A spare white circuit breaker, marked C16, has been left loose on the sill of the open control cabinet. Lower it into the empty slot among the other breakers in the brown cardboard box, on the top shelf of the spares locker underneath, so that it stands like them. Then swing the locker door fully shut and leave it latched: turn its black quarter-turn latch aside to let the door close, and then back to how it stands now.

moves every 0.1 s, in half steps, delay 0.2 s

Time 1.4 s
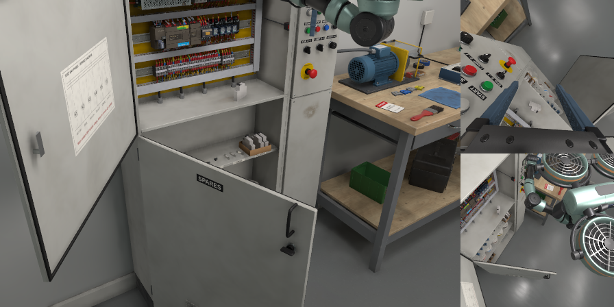C531 R581612664500600500479500402080e546559598

hold
R500504500
R500516500e500516500
R500530500e500532500
R500542500e500542500
R500550500e498546500
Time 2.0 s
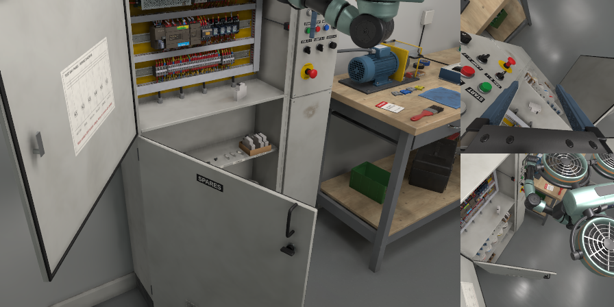C531 R581615664500600500479500402080e546561598

R500548500e498542500
R500538500e500534500
R500536500e500536500
R500534500e500536500
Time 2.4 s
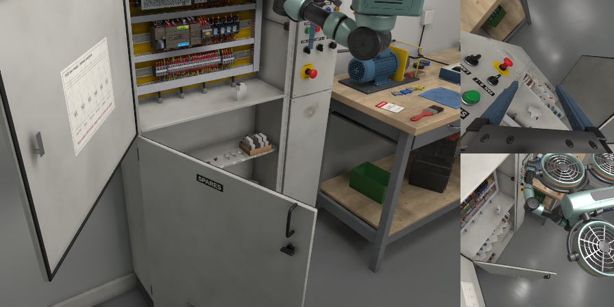C531 R581626664500600500479500402080e546572598

R500534500e500534500
R500532500e500534500
R500534500e500534500
R500534500e500534500
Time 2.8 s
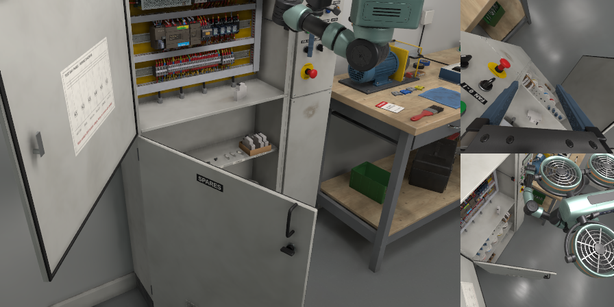C531 R581633664500600500479500402080e546578598

R500532500e500534500
R500528500e502532500
R500518500e502524500
hold
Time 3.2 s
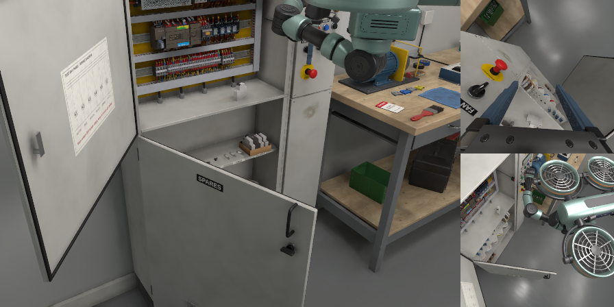C531 R581641664500600500479500402080e546587598

hold
hold
hold
hold
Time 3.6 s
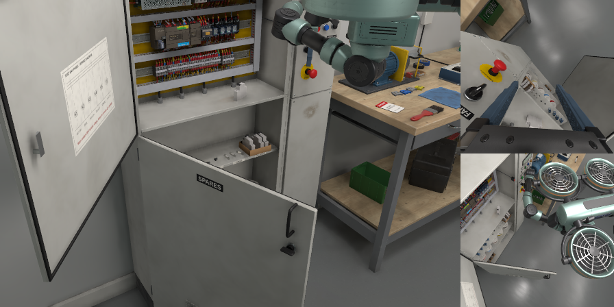C531 R581641664500600500479500402080e546589598

R491504495500484498490
R480506489502468498500
R471508484501454496500
R467508481501444494500
R464510479503440493500
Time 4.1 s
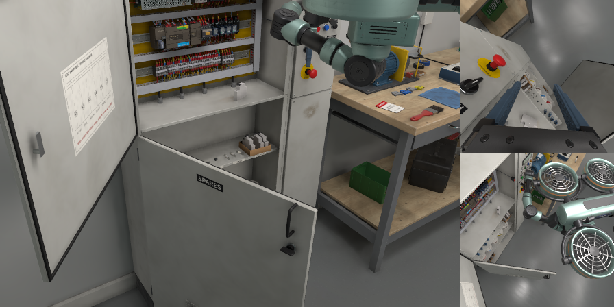C531 R579642663501600501491501400070e544589596

R464512479503440495500
R463510482501438496500
R461510486501438494500
R460510490503438495500
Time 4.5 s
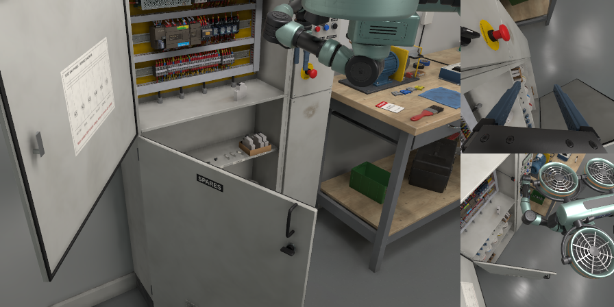C531 R571644659504600504535502406070e538589588

R459512494504438497500
R455512499504440497500
R454512503506440497500
R451512510506438499500
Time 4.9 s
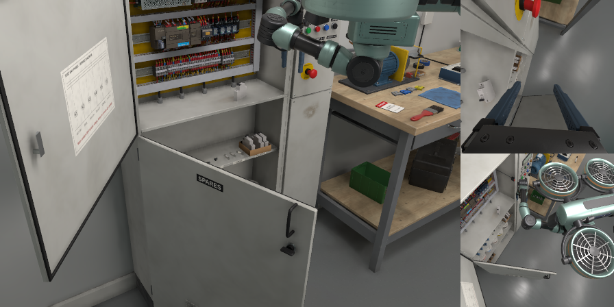C531 R562646656505600508574502433070e533589581

R448512514506438499500
R447512521506440499500
R445512525506440501500
R444512527507440503500
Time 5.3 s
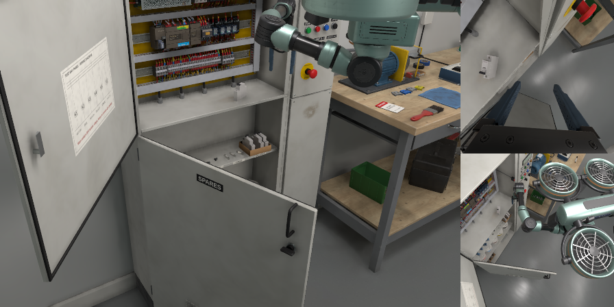C531 R551649658501599514596502474070e532589576

R442512527507438503500
R442512527506438501500
R444512527506440501500
R443514525507440503500
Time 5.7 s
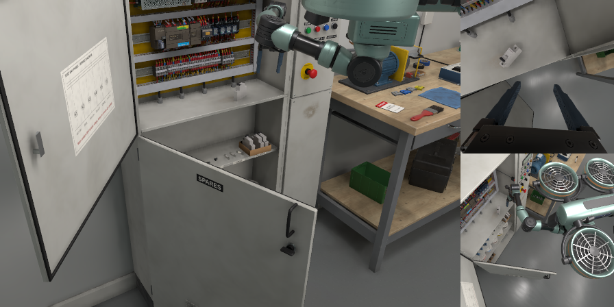C531 R539652664493598517598503520070e532589578

R443514525507438503500
R443512525507438503500
R447512525506444501500
R456510519504456501500
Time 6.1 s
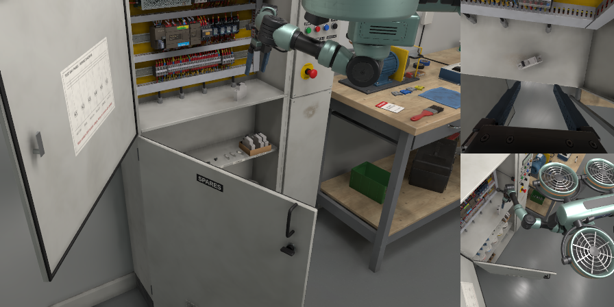C531 R526654670484597516578502562070e535591584

R472506513504468501500
R485502506502484502500
hold
hold
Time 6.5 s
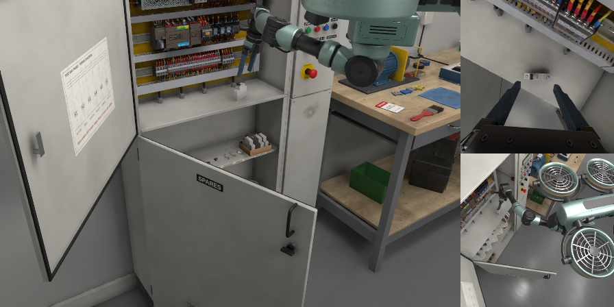C531 R516657674478597513551500586070e539593591

hold
R492526503500498500500
R487550508500496500500
R487556510500496500500
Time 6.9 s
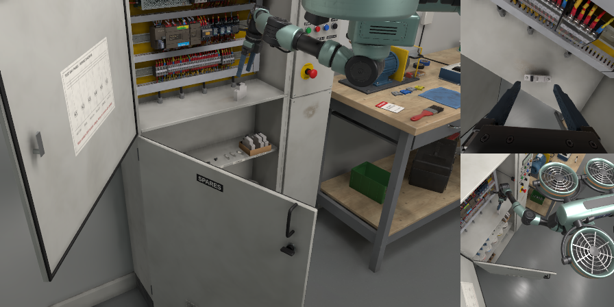C531 R516657674478597513551500586070e539593591

R489548508
R491540506
R493532505
R496518503
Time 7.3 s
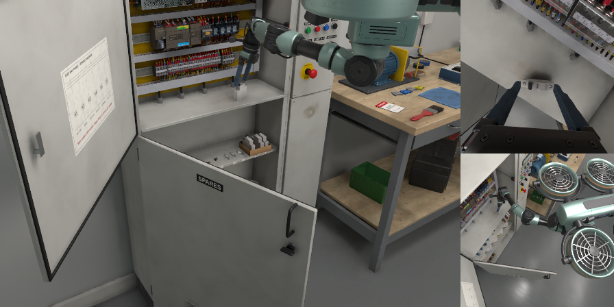C531 R513670676478597512548500587070e540601594

hold
R500500500
R500500500500498500468
hold
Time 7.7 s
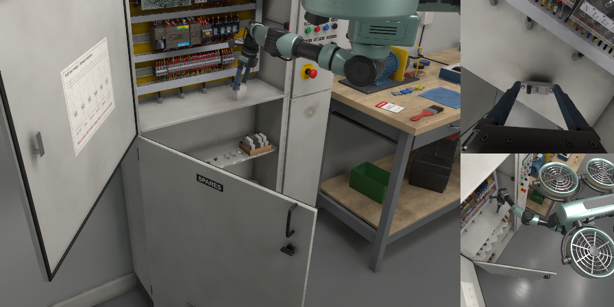C531 R513672676477597512549500587070e540602595

R500500500500500500500
hold
hold
hold
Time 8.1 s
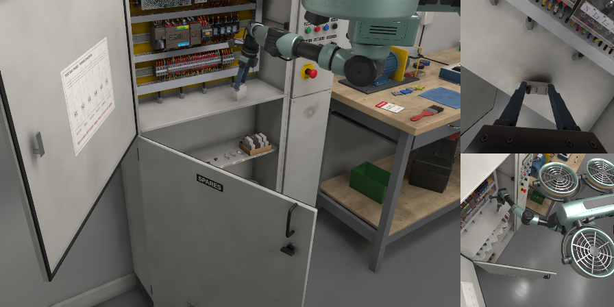C531 R513672676477597512548500588045e540602595

R500500500500500500492
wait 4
R506488501500514500500
R512478502500530500500
R521482505500546500500
R527492506500560500500
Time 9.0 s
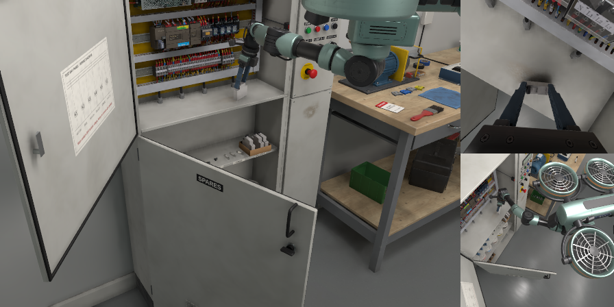C531 R513670677478597514554500584045e540601594

R531498505500568500500
R531500505500570500500
R529500506500570498500
R527500504500568498500
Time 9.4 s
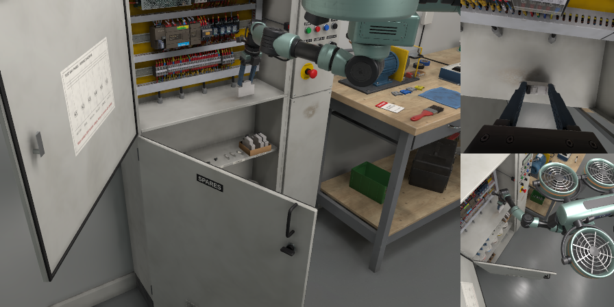C531 R519669678486597522586501551045e537600590

R521500503502566500500
R516500501502560500500
R511502502500546500500
R506508501500530500500
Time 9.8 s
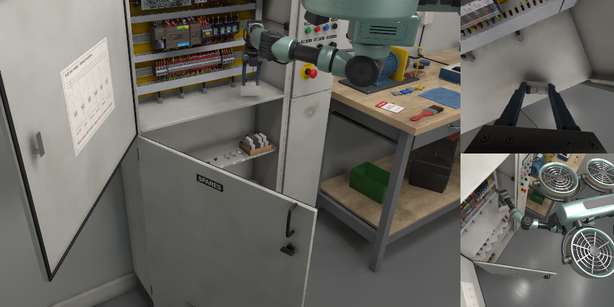C531 R525669678499597526600500503045e535603587

R504512501500520500500
R500514500500512502516
R500510500
R500504498500502500500
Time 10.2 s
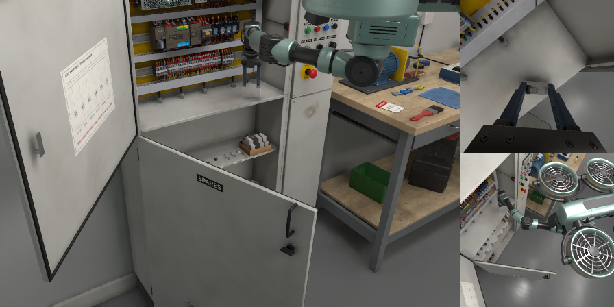C531 R526671679505597526598500481045e535605588

hold
R500496500
R500476498
R500456498500496500482
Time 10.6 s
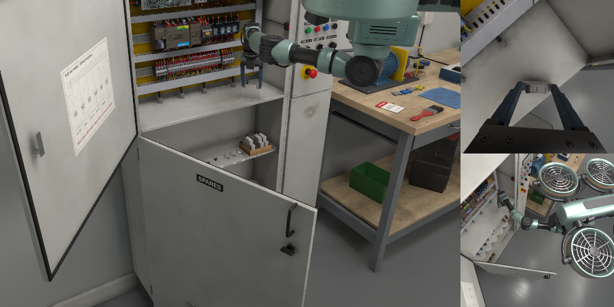C531 R526672679505597526598500479061e535606588

R498454500506486501500
R500464502514474502500
R498478502522462501500
R497492505527452502500
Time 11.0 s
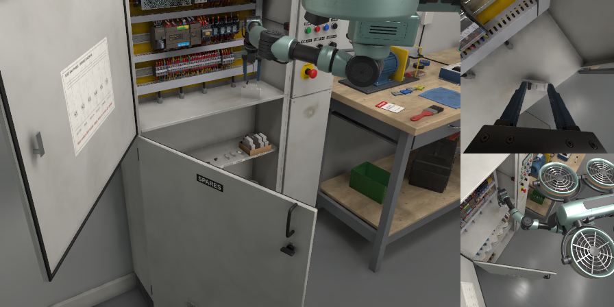C531 R526664679503596529599501487043e534602586

R497498505527450504500
R499500504527454504500
R498500502525456506500
R496500501524456508500e499494494
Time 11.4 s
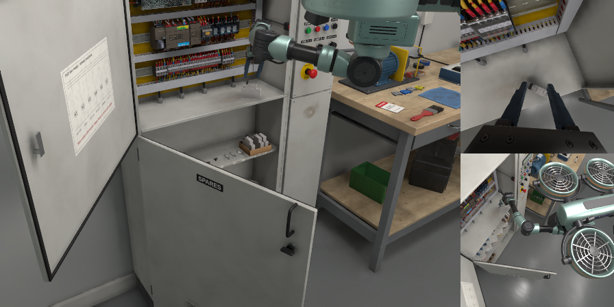C531 R525662680485587547597503525043e529598575

R496500501522454511500
R496500501522452513500
R500500500523450515500
R502502498523446519500
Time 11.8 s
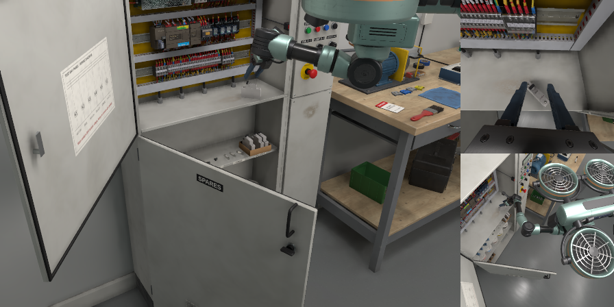C531 R525662680461576552582503557043e530598575

R506500497522442523500
R510502496520442525500
R513502494517444528500
R517502489514448526500e571520590
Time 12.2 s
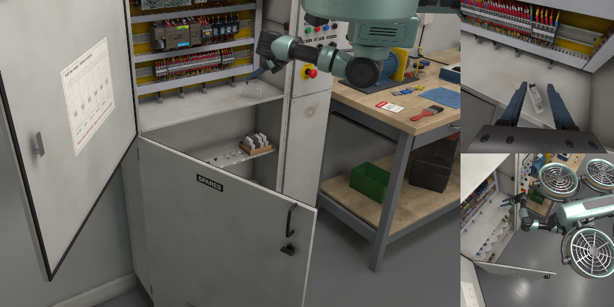C531 R526662679434561543556502583043e534601585

R517502489511460520500
R511500494508472515500
R505502495503484508500
hold
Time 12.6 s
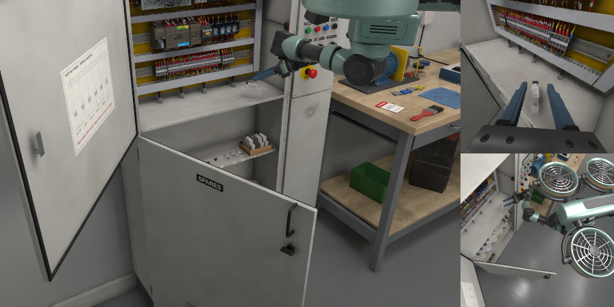C531 R529662677413544522525500597043e547606602

R500500500
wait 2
R496512501
R492524499e507488509
R486524500500498500500
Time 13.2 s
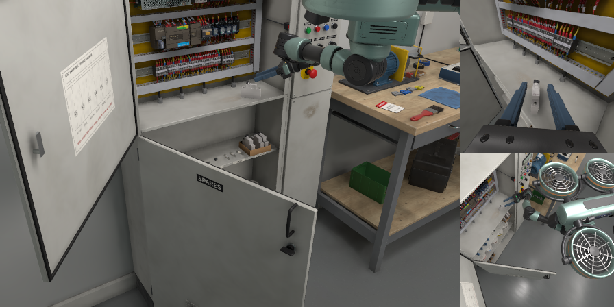C531 R529662677411542518520500598043e550608605

R480516501
R480516503
R482514503
R488508502
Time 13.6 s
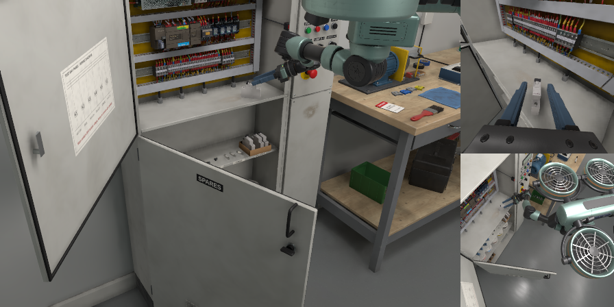C531 R526667677411542517519500598043e551608606

hold
hold
R500500500500500500470
hold
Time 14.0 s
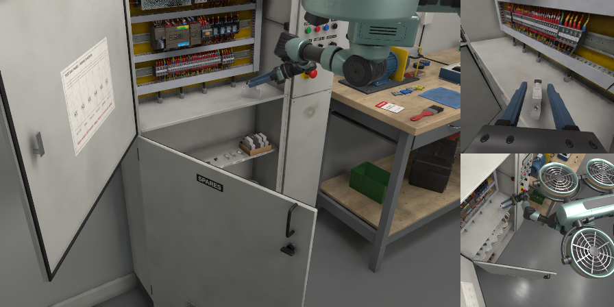C531 R524669678411542517519500598043e551609606

hold
hold
hold
hold
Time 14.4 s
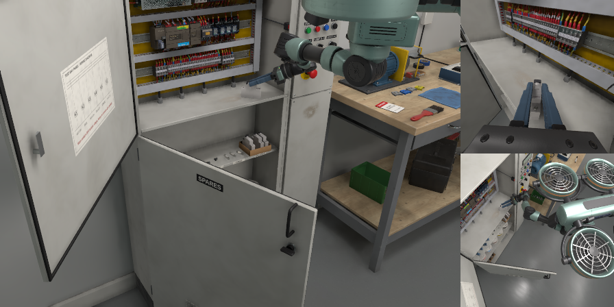C531 R524669678411542517519500598018e551609606

R502500500500502500494
hold
R500500500500500500500
hold
hold
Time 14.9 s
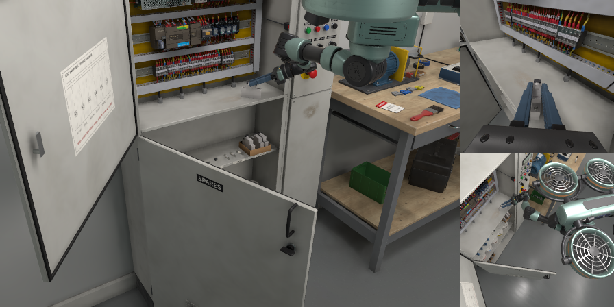C531 R524669678411542518520500598018e551609605

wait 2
R500498500
Re498502498
Re496504499
Re498508498
Re495510495
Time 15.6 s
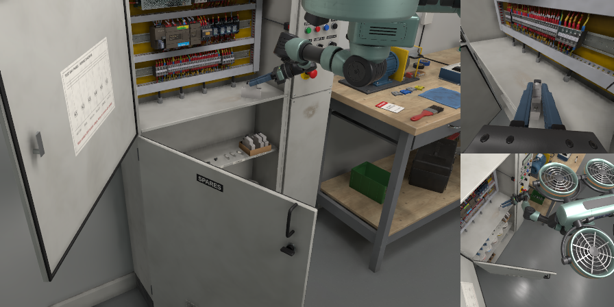C531 R524669678411542518520500598018e551609605

Re495512495
Re495514495
Re497514494
Re497516496
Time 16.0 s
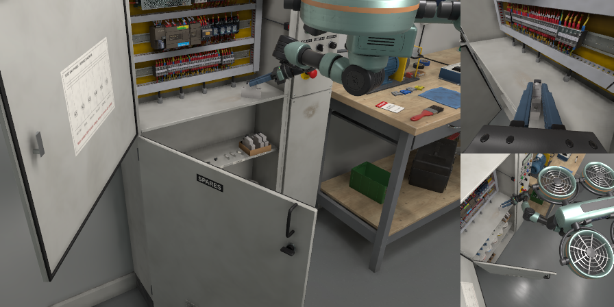C531 R524669678411542518520500598018e550612605

Re497514496
R500500500e497512496
Re500508498
hold
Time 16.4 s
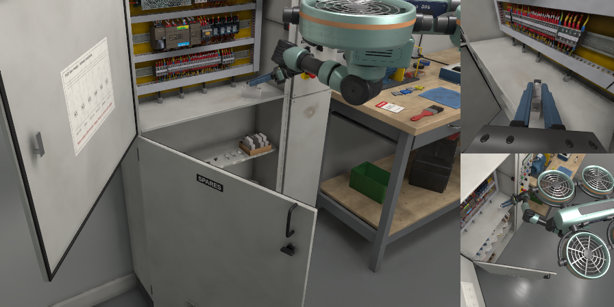C531 R524669678411542518520500598018e549615604

hold
hold
hold
R505482493500500498500
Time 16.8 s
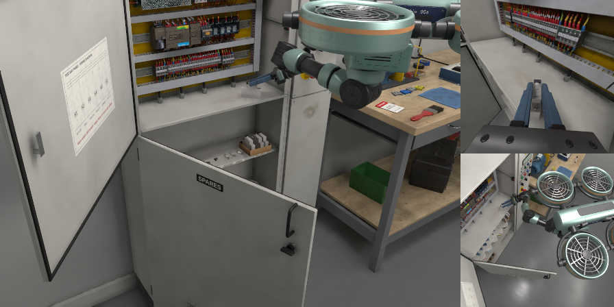C531 R524669678411542518520500598018e549616603

R512466484499504496500
R527474465494516487500
R542492447488528478500
R551506435485538472500
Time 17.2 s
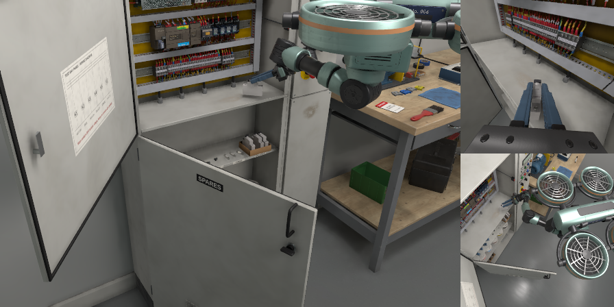C531 R526664675413545520523500597018e547613601

R548518434485540470500
R533542438486544474500
R512566446487546480500
R489588455490546487500
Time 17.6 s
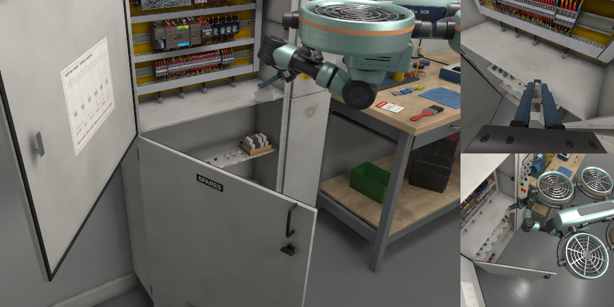C531 R536667662432564537550502587018e536606584

R472600466493544493500
R465606471495542495500e477540417
R463606471495542497500e486538427
R463606471495542497500e489536433
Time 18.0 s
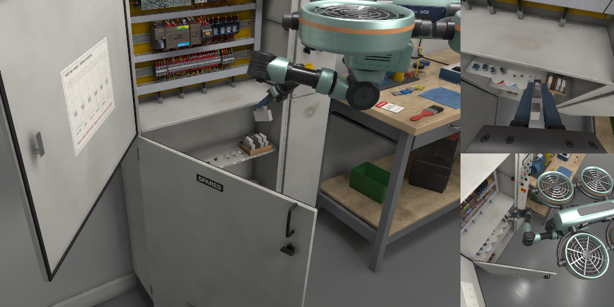C531 R532690652456572553578503562018e525613558

R465606469495542497500e495550442
R465606469493542497500
R465604471495542497500e504574447
R475598480502542498500e507584456
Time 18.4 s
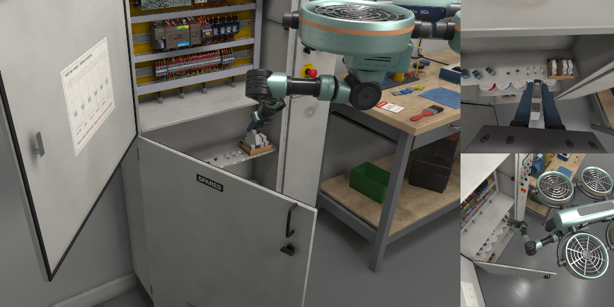C531 R524711646473575561593503538018e524621547

R493588495512540498500e509574482
R526552524526530500500e524600470
R555512552541518502500e545632452
R555490552539510502500e552620459
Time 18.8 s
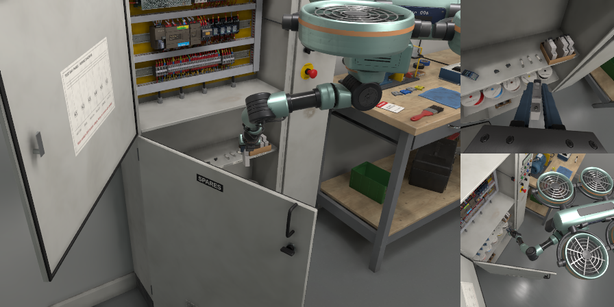C531 R521731643494572569600500509018e525637540

R538486538529506502500e543582477
R520492521514502502500e525540490
hold
hold
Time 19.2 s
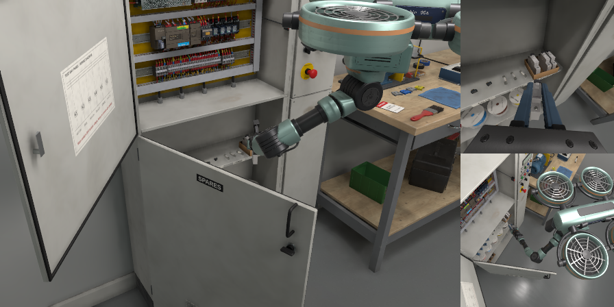C531 R531730653499552585600500501018e534660532

hold
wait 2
Re505508495
Re511516492
Re515520492
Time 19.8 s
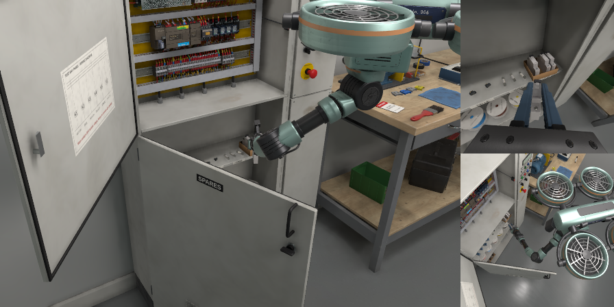C531 R531730653499552585600500502018e536663532

Re519524491
Re523528490
Re527532490
Re535538488
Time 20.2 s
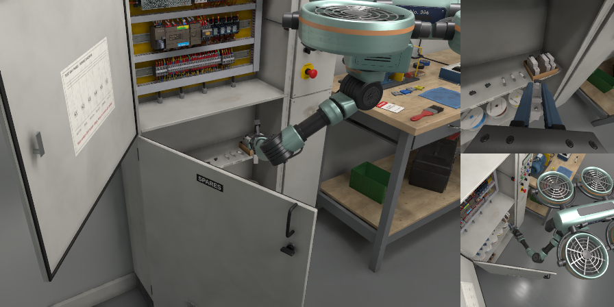C531 R531730653499552585600500502018e539666530

Re545548491
Re554554494
Re561556501
R500500500502500500500e566556508
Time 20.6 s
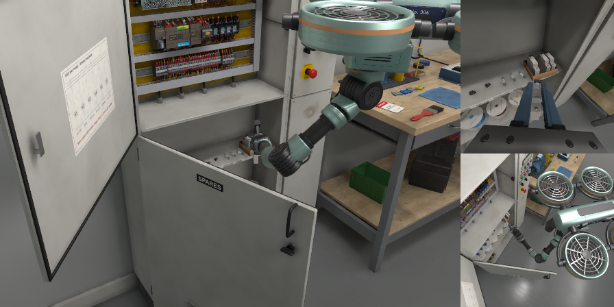C531 R531730653499552585600500502018e549678528

R500500500e571554515
Re572550523
Re574546531
Re573542539
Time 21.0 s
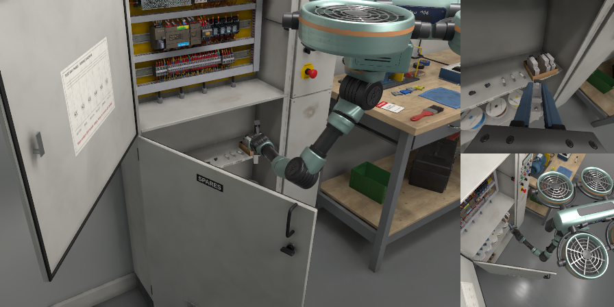C531 R531730653499551586600500501018e561687530

Re572536547
Re569528552
Re544514538
hold
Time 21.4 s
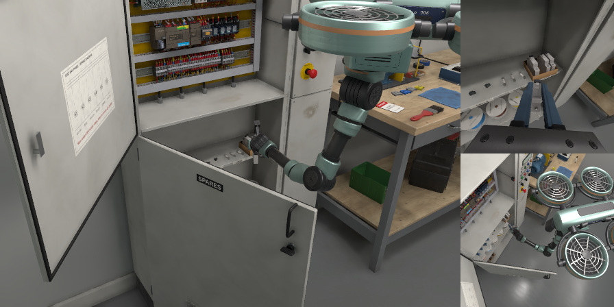C531 R531730653499551586600500501018e577696538

hold
R499498504500498500500
R493486521502492500500
R488474540502484500500
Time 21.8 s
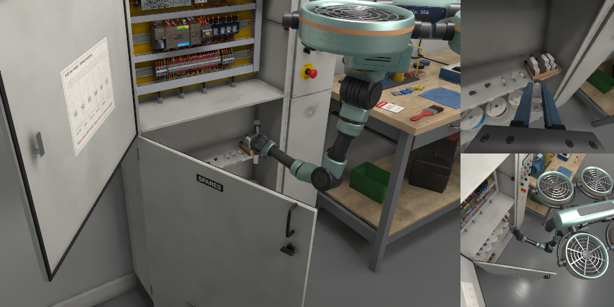C531 R531730653499551586600500502018e582698543

R492472550502478500500
R498476549504476501500
R512486539506474501500
R522496527506472501500
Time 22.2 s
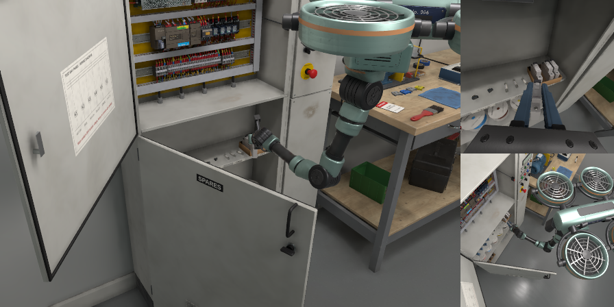C531 R529726661490551586599499512018e581698546

R529502518507476503500e637504572
R530506507505480503500e628490565
R535516501502482502500e604482544
R535516501504482501500e593476536
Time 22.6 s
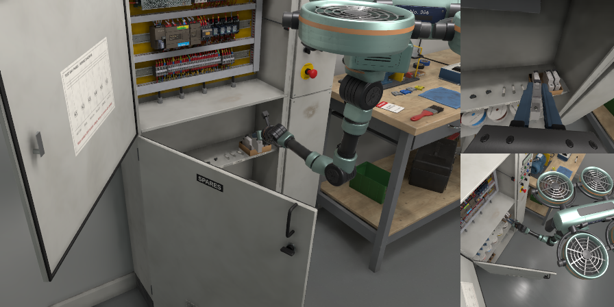C531 R533724667473546584595500531018e600699557

R537514504504480501500e601460551
R532510507502482502500e593450562
R522504511502484502500e570450560
Re536468537
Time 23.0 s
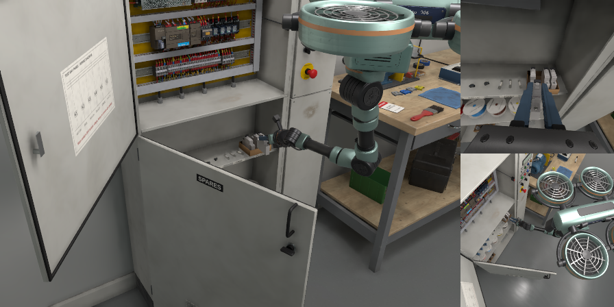C531 R541728668460543581590500544018e623693567

hold
hold
hold
R494500515e495494519
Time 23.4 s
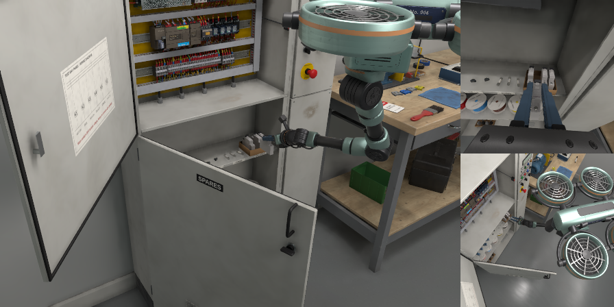C531 R544728669454542578586500550018e632686575

R485500531e488486542
R474500543500498500500e481478560
R472500551e473478559
R470500553e463484550
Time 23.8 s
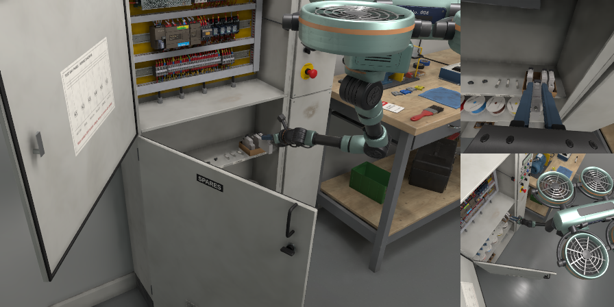C531 R541728673454542578586500550018e630683583

R470500551e458486543
R472500551e460482545
R473500549e462480544
R480500538e469482533
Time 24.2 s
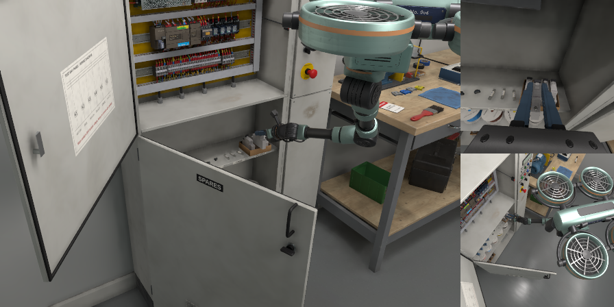C531 R535729684454543578586500551018e623681591

R486502525e477488520
R494512513
R499522504
R500528500
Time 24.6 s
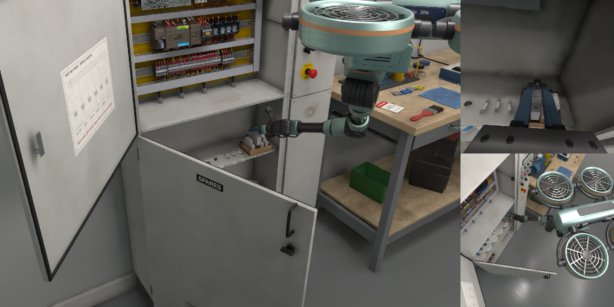C531 R531729692454543578586500551018e616677599

R500530498
R500524498
R502520500500500500510
R502512500500500500507
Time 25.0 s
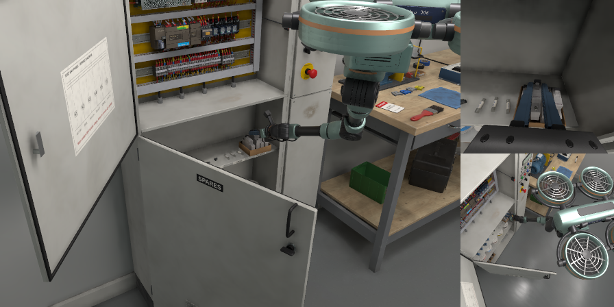C531 R530735693454542578586500551018e613680597

hold
hold
hold
hold
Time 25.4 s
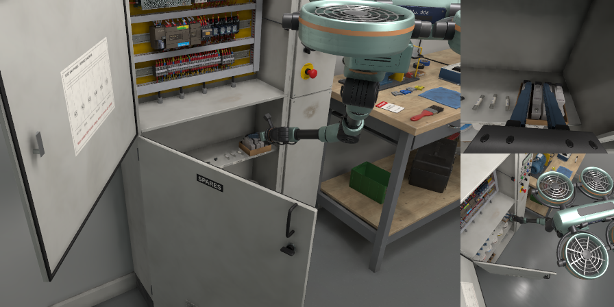C531 R530737693454542578586500551025e611681596

R506486489
R518476473
R536480444
R549490415
R555490398
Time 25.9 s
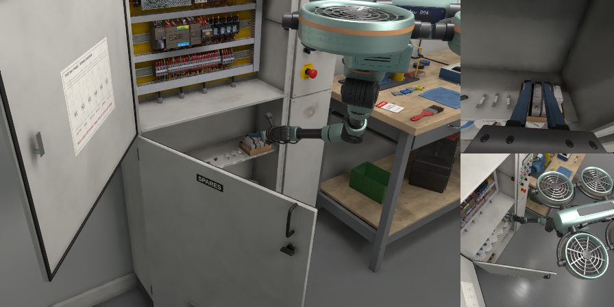C531 R532735690454542578586500551025e616681595

R550486395e577504425
R512466397498500498500
R470446401495502497500
R448442401491504497500
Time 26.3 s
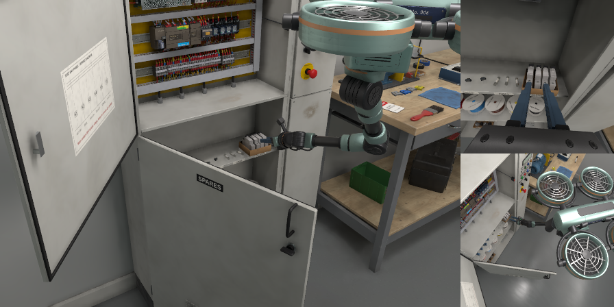C531 R543732669454542578586500551025e633683580

R439442398489504498500e475518498
R437440399491504495500e459526498
R437442399491504495500e440534491
R440442400491506495500e424540482
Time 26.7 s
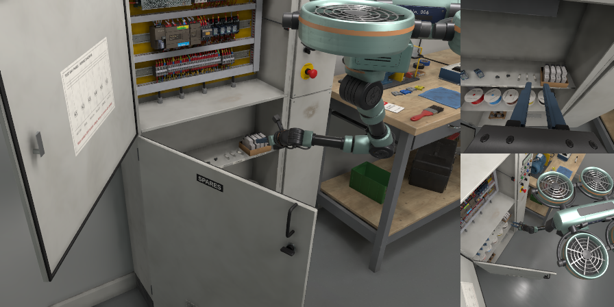C531 R534719647456547577587501549025e634685576

R440442400489506496500e408544470
R442442400489506496500e393544448
R444442400491506495500e382542419
R453444396489506496500
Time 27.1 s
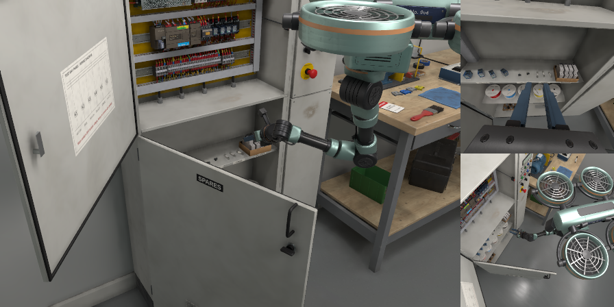C531 R521706625461554574589502546025e618693572

R465446394487506496500
R477444390485508494500
R488444383483510493500
R499444381483510493500e423458374
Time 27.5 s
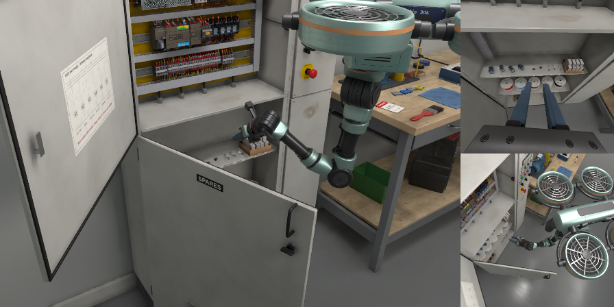C531 R511694602466562571591502542025e592699550

R509446379481510493500e445442367
R511452377479512493500e465420356
R504462374480512491500e485404355
R490474372482510491500e503394368
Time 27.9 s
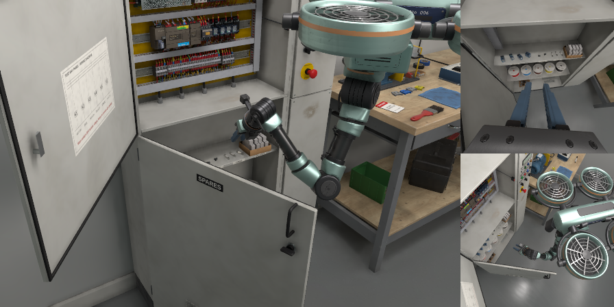C531 R511680572476575562594503534025e574686512

R474484373483508493500e512388387
R458498375485508494500e514388409
R448510379487506496500e503408441
R446520387489504498500e493430467
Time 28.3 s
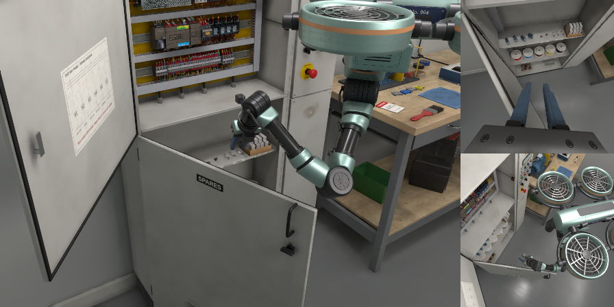C531 R508675547484583553596501527025e575668491

R450530403491504497500e487448482
R465554435493504497500
R483574468496502499500
R493572491
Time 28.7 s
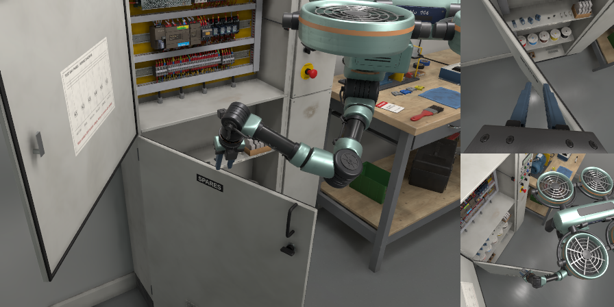C531 R497679522489587547597500523025e574651482

R498556498
R500532500
hold
hold
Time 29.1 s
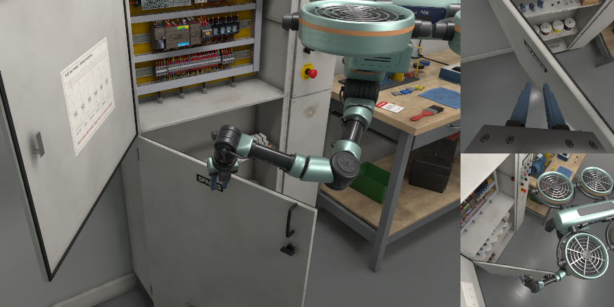C531 R495694518490588546597499522025e574655484

hold
hold
R513500516
R526500534500498500500
R533500545501494496500
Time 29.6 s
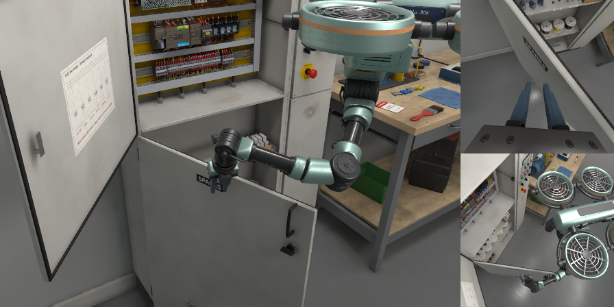C531 R495695518490588546597500523025e575656484

R541500554503490491500
R557500580508486485500
R567500601511482478500
R564498609514480473500
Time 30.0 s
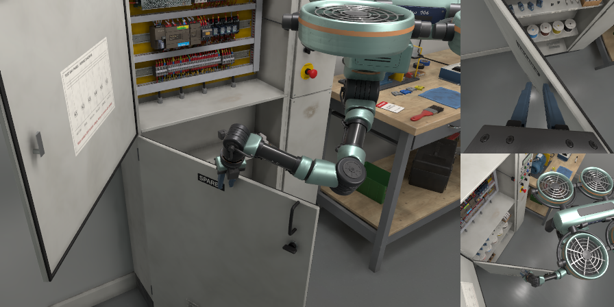C531 R501695526489588545596497527024e579659484

R558498610516480473500e500536524
R550500610518480473500e497542531
R544500613520480473500
R537500618522482474500
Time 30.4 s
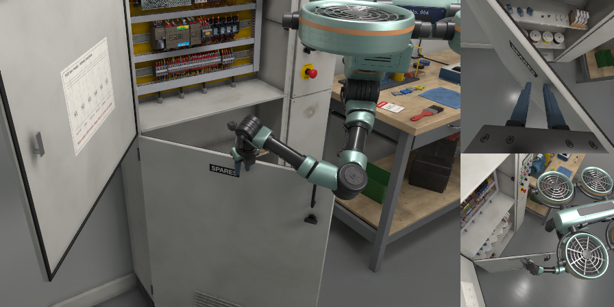C531 R515695549497585552589478540024e582666488

R529498619525482476500
R521500620527482478500
R513500619529482477500e493550556
R506498616529484479500e494548562
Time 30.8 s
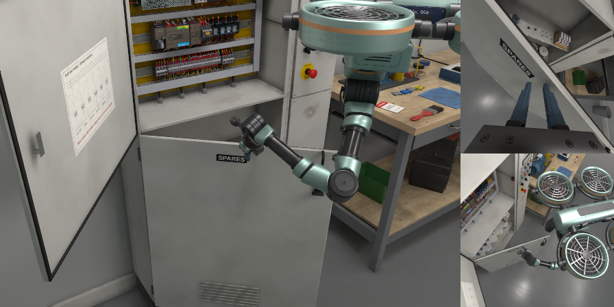C531 R523695574505575566576455546024e580675495

R499500611527484481500e497542561
R492500603526484486500e501538559
R487500595526486488500e503536558
R483500586525488490500e505530556
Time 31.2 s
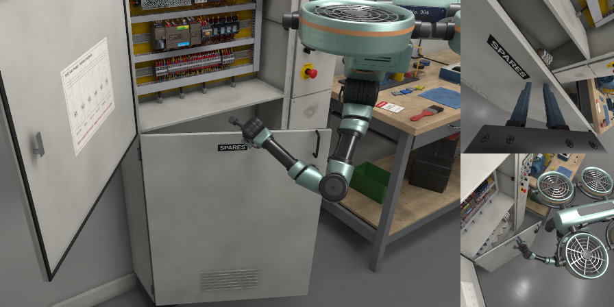C531 R525695600506558581561434543025e578685508

R484500577523488492500
R482500566521490493500
R482500555517492495500
R483500545515492496500
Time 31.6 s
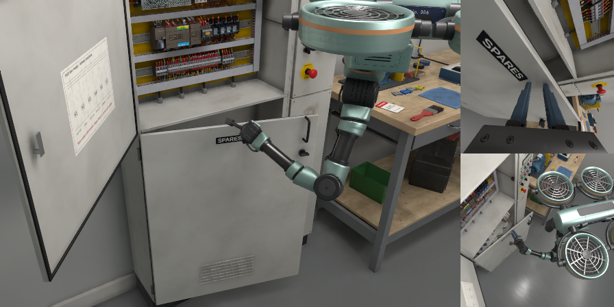C531 R522695620502542591551422535025e579692520

R486500539514494496500
R487500532512494498500
R488500528510494498500
R490500524508496499500
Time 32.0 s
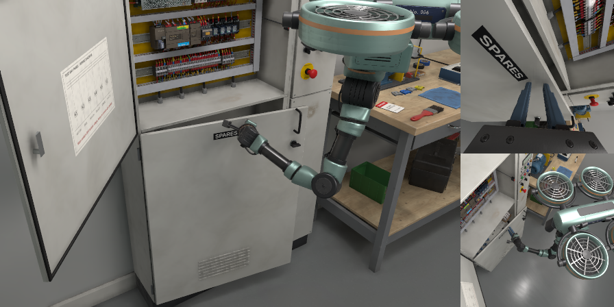C531 R518695631499530595546416527025e578694528

R489500520506498499500
R491500518506498499500
R494498515506496499500
R497500509
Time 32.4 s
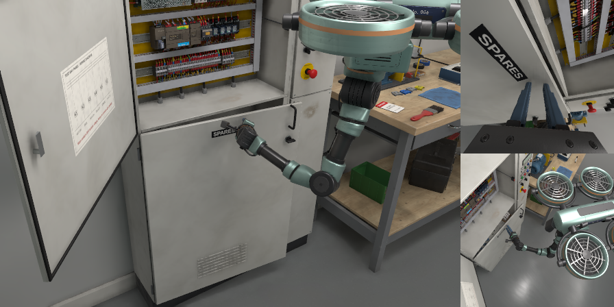C531 R515695637496524597545413523025e577695531

hold
hold
hold
R500498500e506504511
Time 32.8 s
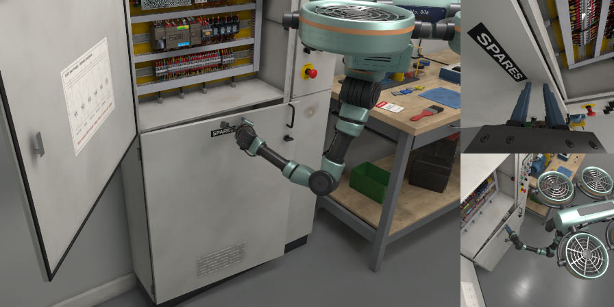C531 R515695638495522598544413522025e578695532

Re514510524
Re517510530
hold
hold
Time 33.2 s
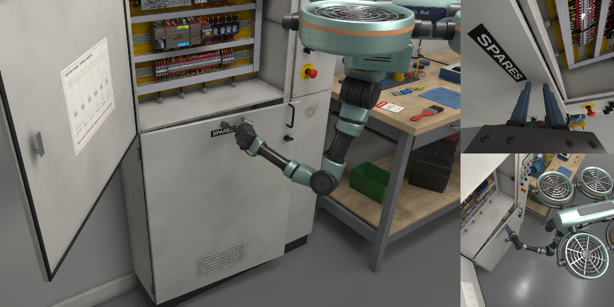C531 R515695638495522598544413522025e580697537

R500502500
hold
hold
R506502499512506502500
R512506496523512504500
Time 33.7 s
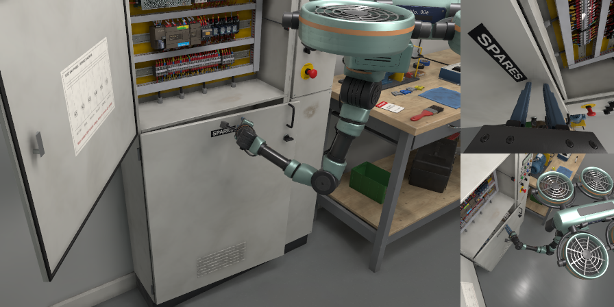C531 R515695638495522598544413522025e581697537

R513506494529514506500
R515506494532514507500
R517508495532514507500
R517508493531514505506
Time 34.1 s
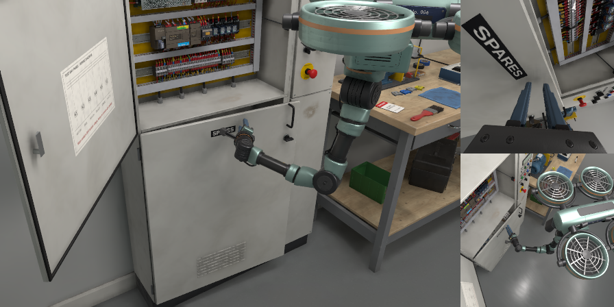C531 R517696637503504600548412502025e582697539

R525512494531512503500
R536518496528508500500
R547526501519500493500
R554530506510494486500
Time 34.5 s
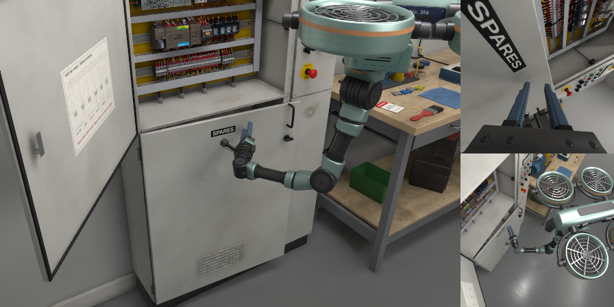C531 R522699636512481597550416477031e580697540

R557530513505492483500e606506609
R561532517501488480500e607490611
R570542517498488476500e605476591
R575548516496486474500e598468572
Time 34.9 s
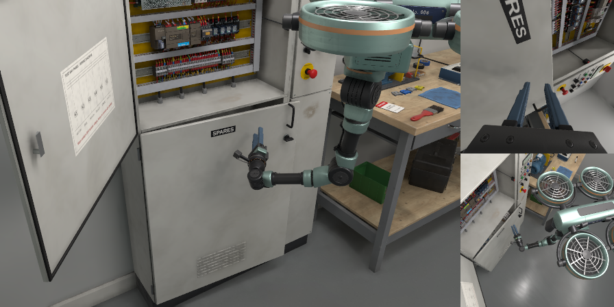C531 R536706638503472596541413473031e603698562

R578550518496484472500e594462554
R580550522493486471500e587458541
R579548526489488469500e582454534
R574546535481490471500e577450528
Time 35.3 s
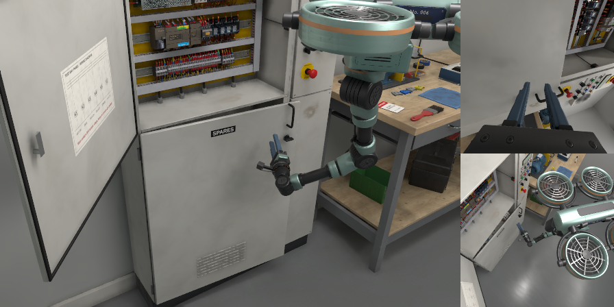C531 R551715641488474596526406478031e619693573

R569540540475494472500e569450524
R554532536476498475500e553456516
R539524526481498483500e536468511
R521512515491498491500
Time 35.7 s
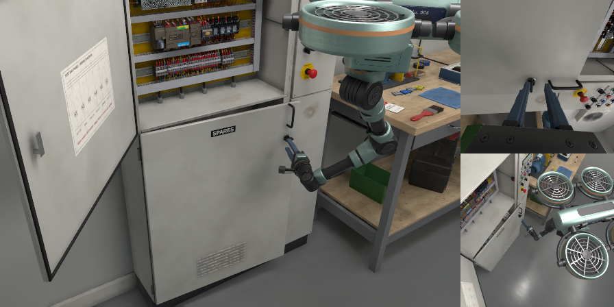C531 R567725649477493597506400494031e636682580

R505504505497500496500
hold
hold
hold
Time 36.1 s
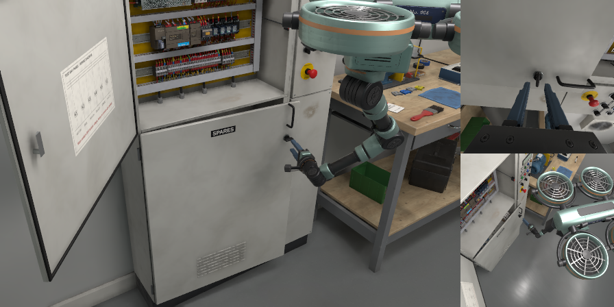C531 R570727652476500597500400500031e641677581

R496500523500500500497
R491500544
R489500548e483500519
R488500542e485498519
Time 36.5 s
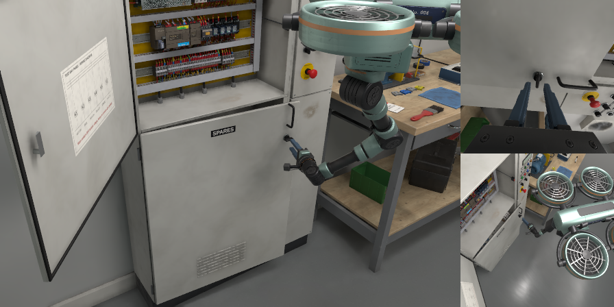C531 R569727657477500597500400500028e640678582

R491500536e486500514
R492502528500500500473e490500512
R497500517
hold
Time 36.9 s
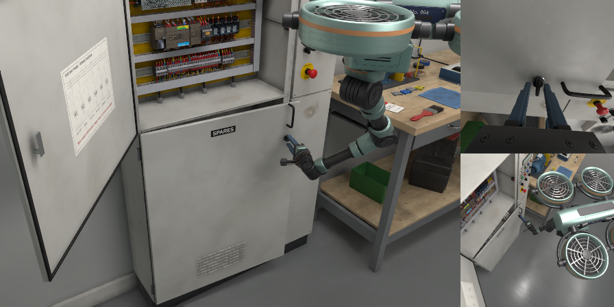C531 R567727664477500597500400500021e637678585

R500504500
R502504500500500498500
R502504500506500485500
R502504500515500469500
R502504500525500452500
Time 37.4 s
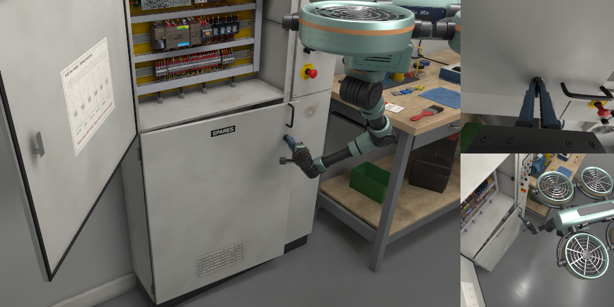C531 R567727666476500597500400500009e636678586

R502504500534500436500e476504514
R502504500539500427500
R500502502541500425500
R500502502542500422500e478500518
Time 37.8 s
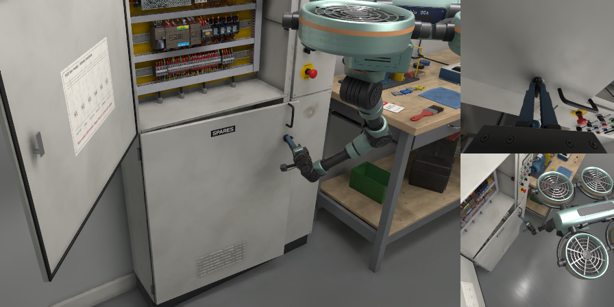C531 R567727666475490596467407482009e633679588

R499502504542500420500
R497502507540500423500
R497502507539500427500e487490518
R494502511531500442500
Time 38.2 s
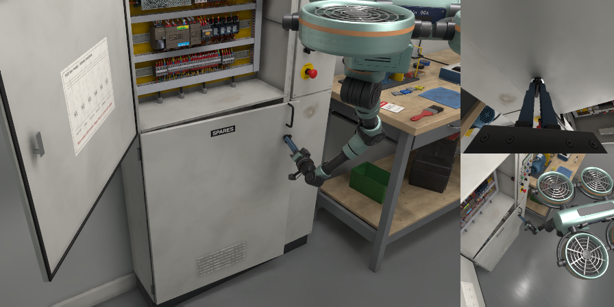C531 R567727666465477591425449458009e628679591

R491502518522498458500
R484502527512496476500
R481502533503496491500
R482502529498496498500
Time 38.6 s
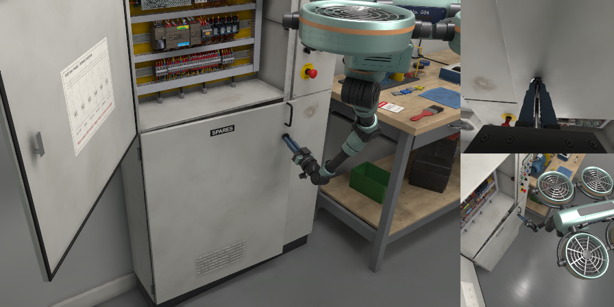C531 R566727669452473584414496450009e625678594

R487502520498498498500
R490502514498498498500
R495502507
R495502507
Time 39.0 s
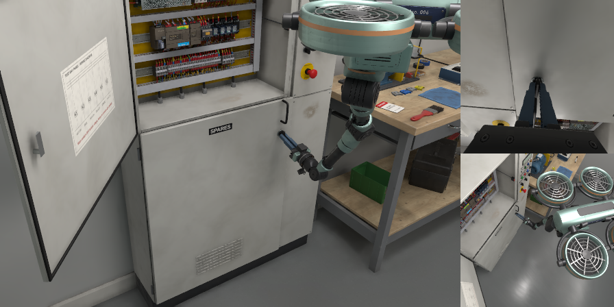C531 R562727676447473581416500446009e619678597

R495502507498500500500
R495502507492500511500
R495502507484500525500
R495502507472500541500
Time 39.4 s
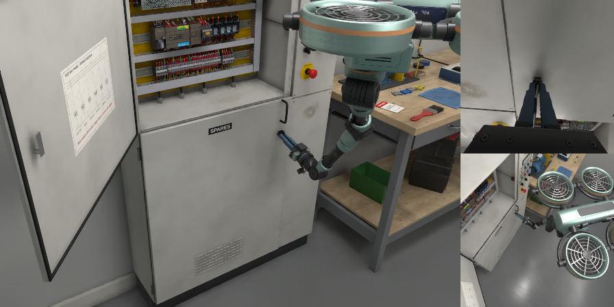C531 R562727676447473581416500445009e619678597

R495502507464500552500e504498499
R495502509457500561500
R495502509454500566500
R497502509454500568500
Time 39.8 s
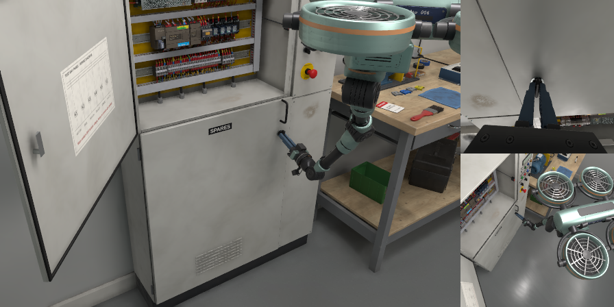C531 R562727676454475585420469448009e620678596

R497502509454500568500e522494497
R497502509452500570500e524490498
R497502509454500568500e526492496
R497504509457498563500e525492494
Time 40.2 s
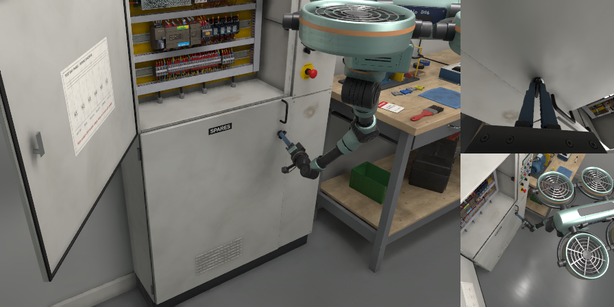C531 R561727676465483592448422466009e624678594

R497504509462498555500e523492494
R497504509472498541500e516494498
R495504509480498527500
R495504509488498516500
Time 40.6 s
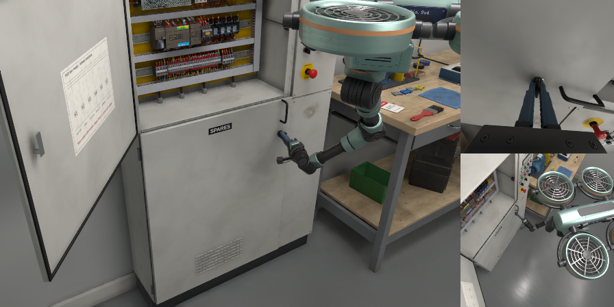C531 R561727676469496595489401493009e630676593

hold
hold
R495504509497498505521
hold
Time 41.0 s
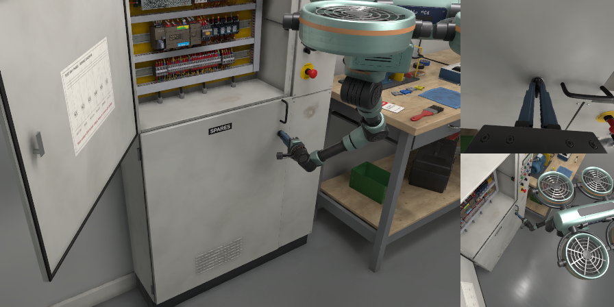C531 R561727676469500595500400500009e631676592

hold
R499496506
R502498498
R508500476
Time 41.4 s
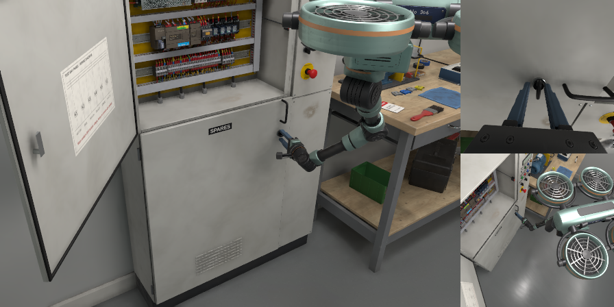C531 R561727677469501595502400501030e631676592

R517500451500500500530
R525498427e538496474
R529498416e540494471
R523500430e530496475
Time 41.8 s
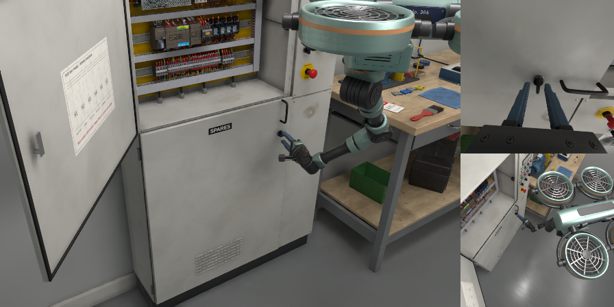C531 R563727669469501595502400501038e634676590

R515500451e520498483
R508500474e509500491
Re501500496
hold
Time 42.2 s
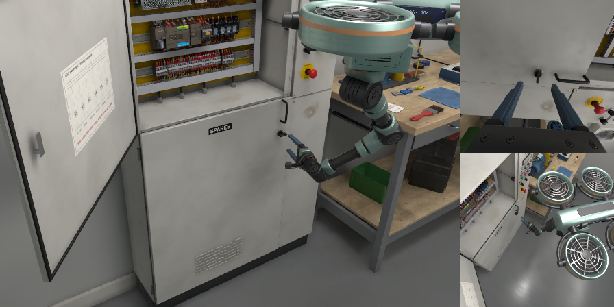C531 R568727655469501595502400501060e642675584

hold
hold
hold
hold
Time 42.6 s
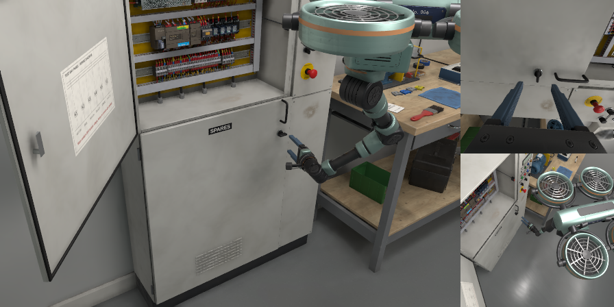C531 R568727655469501595502400501060e642675584

hold
hold
hold
hold
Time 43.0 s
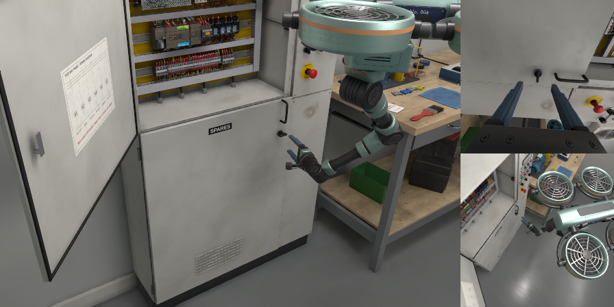C531 R568727655469501595502400501060e642675584

done
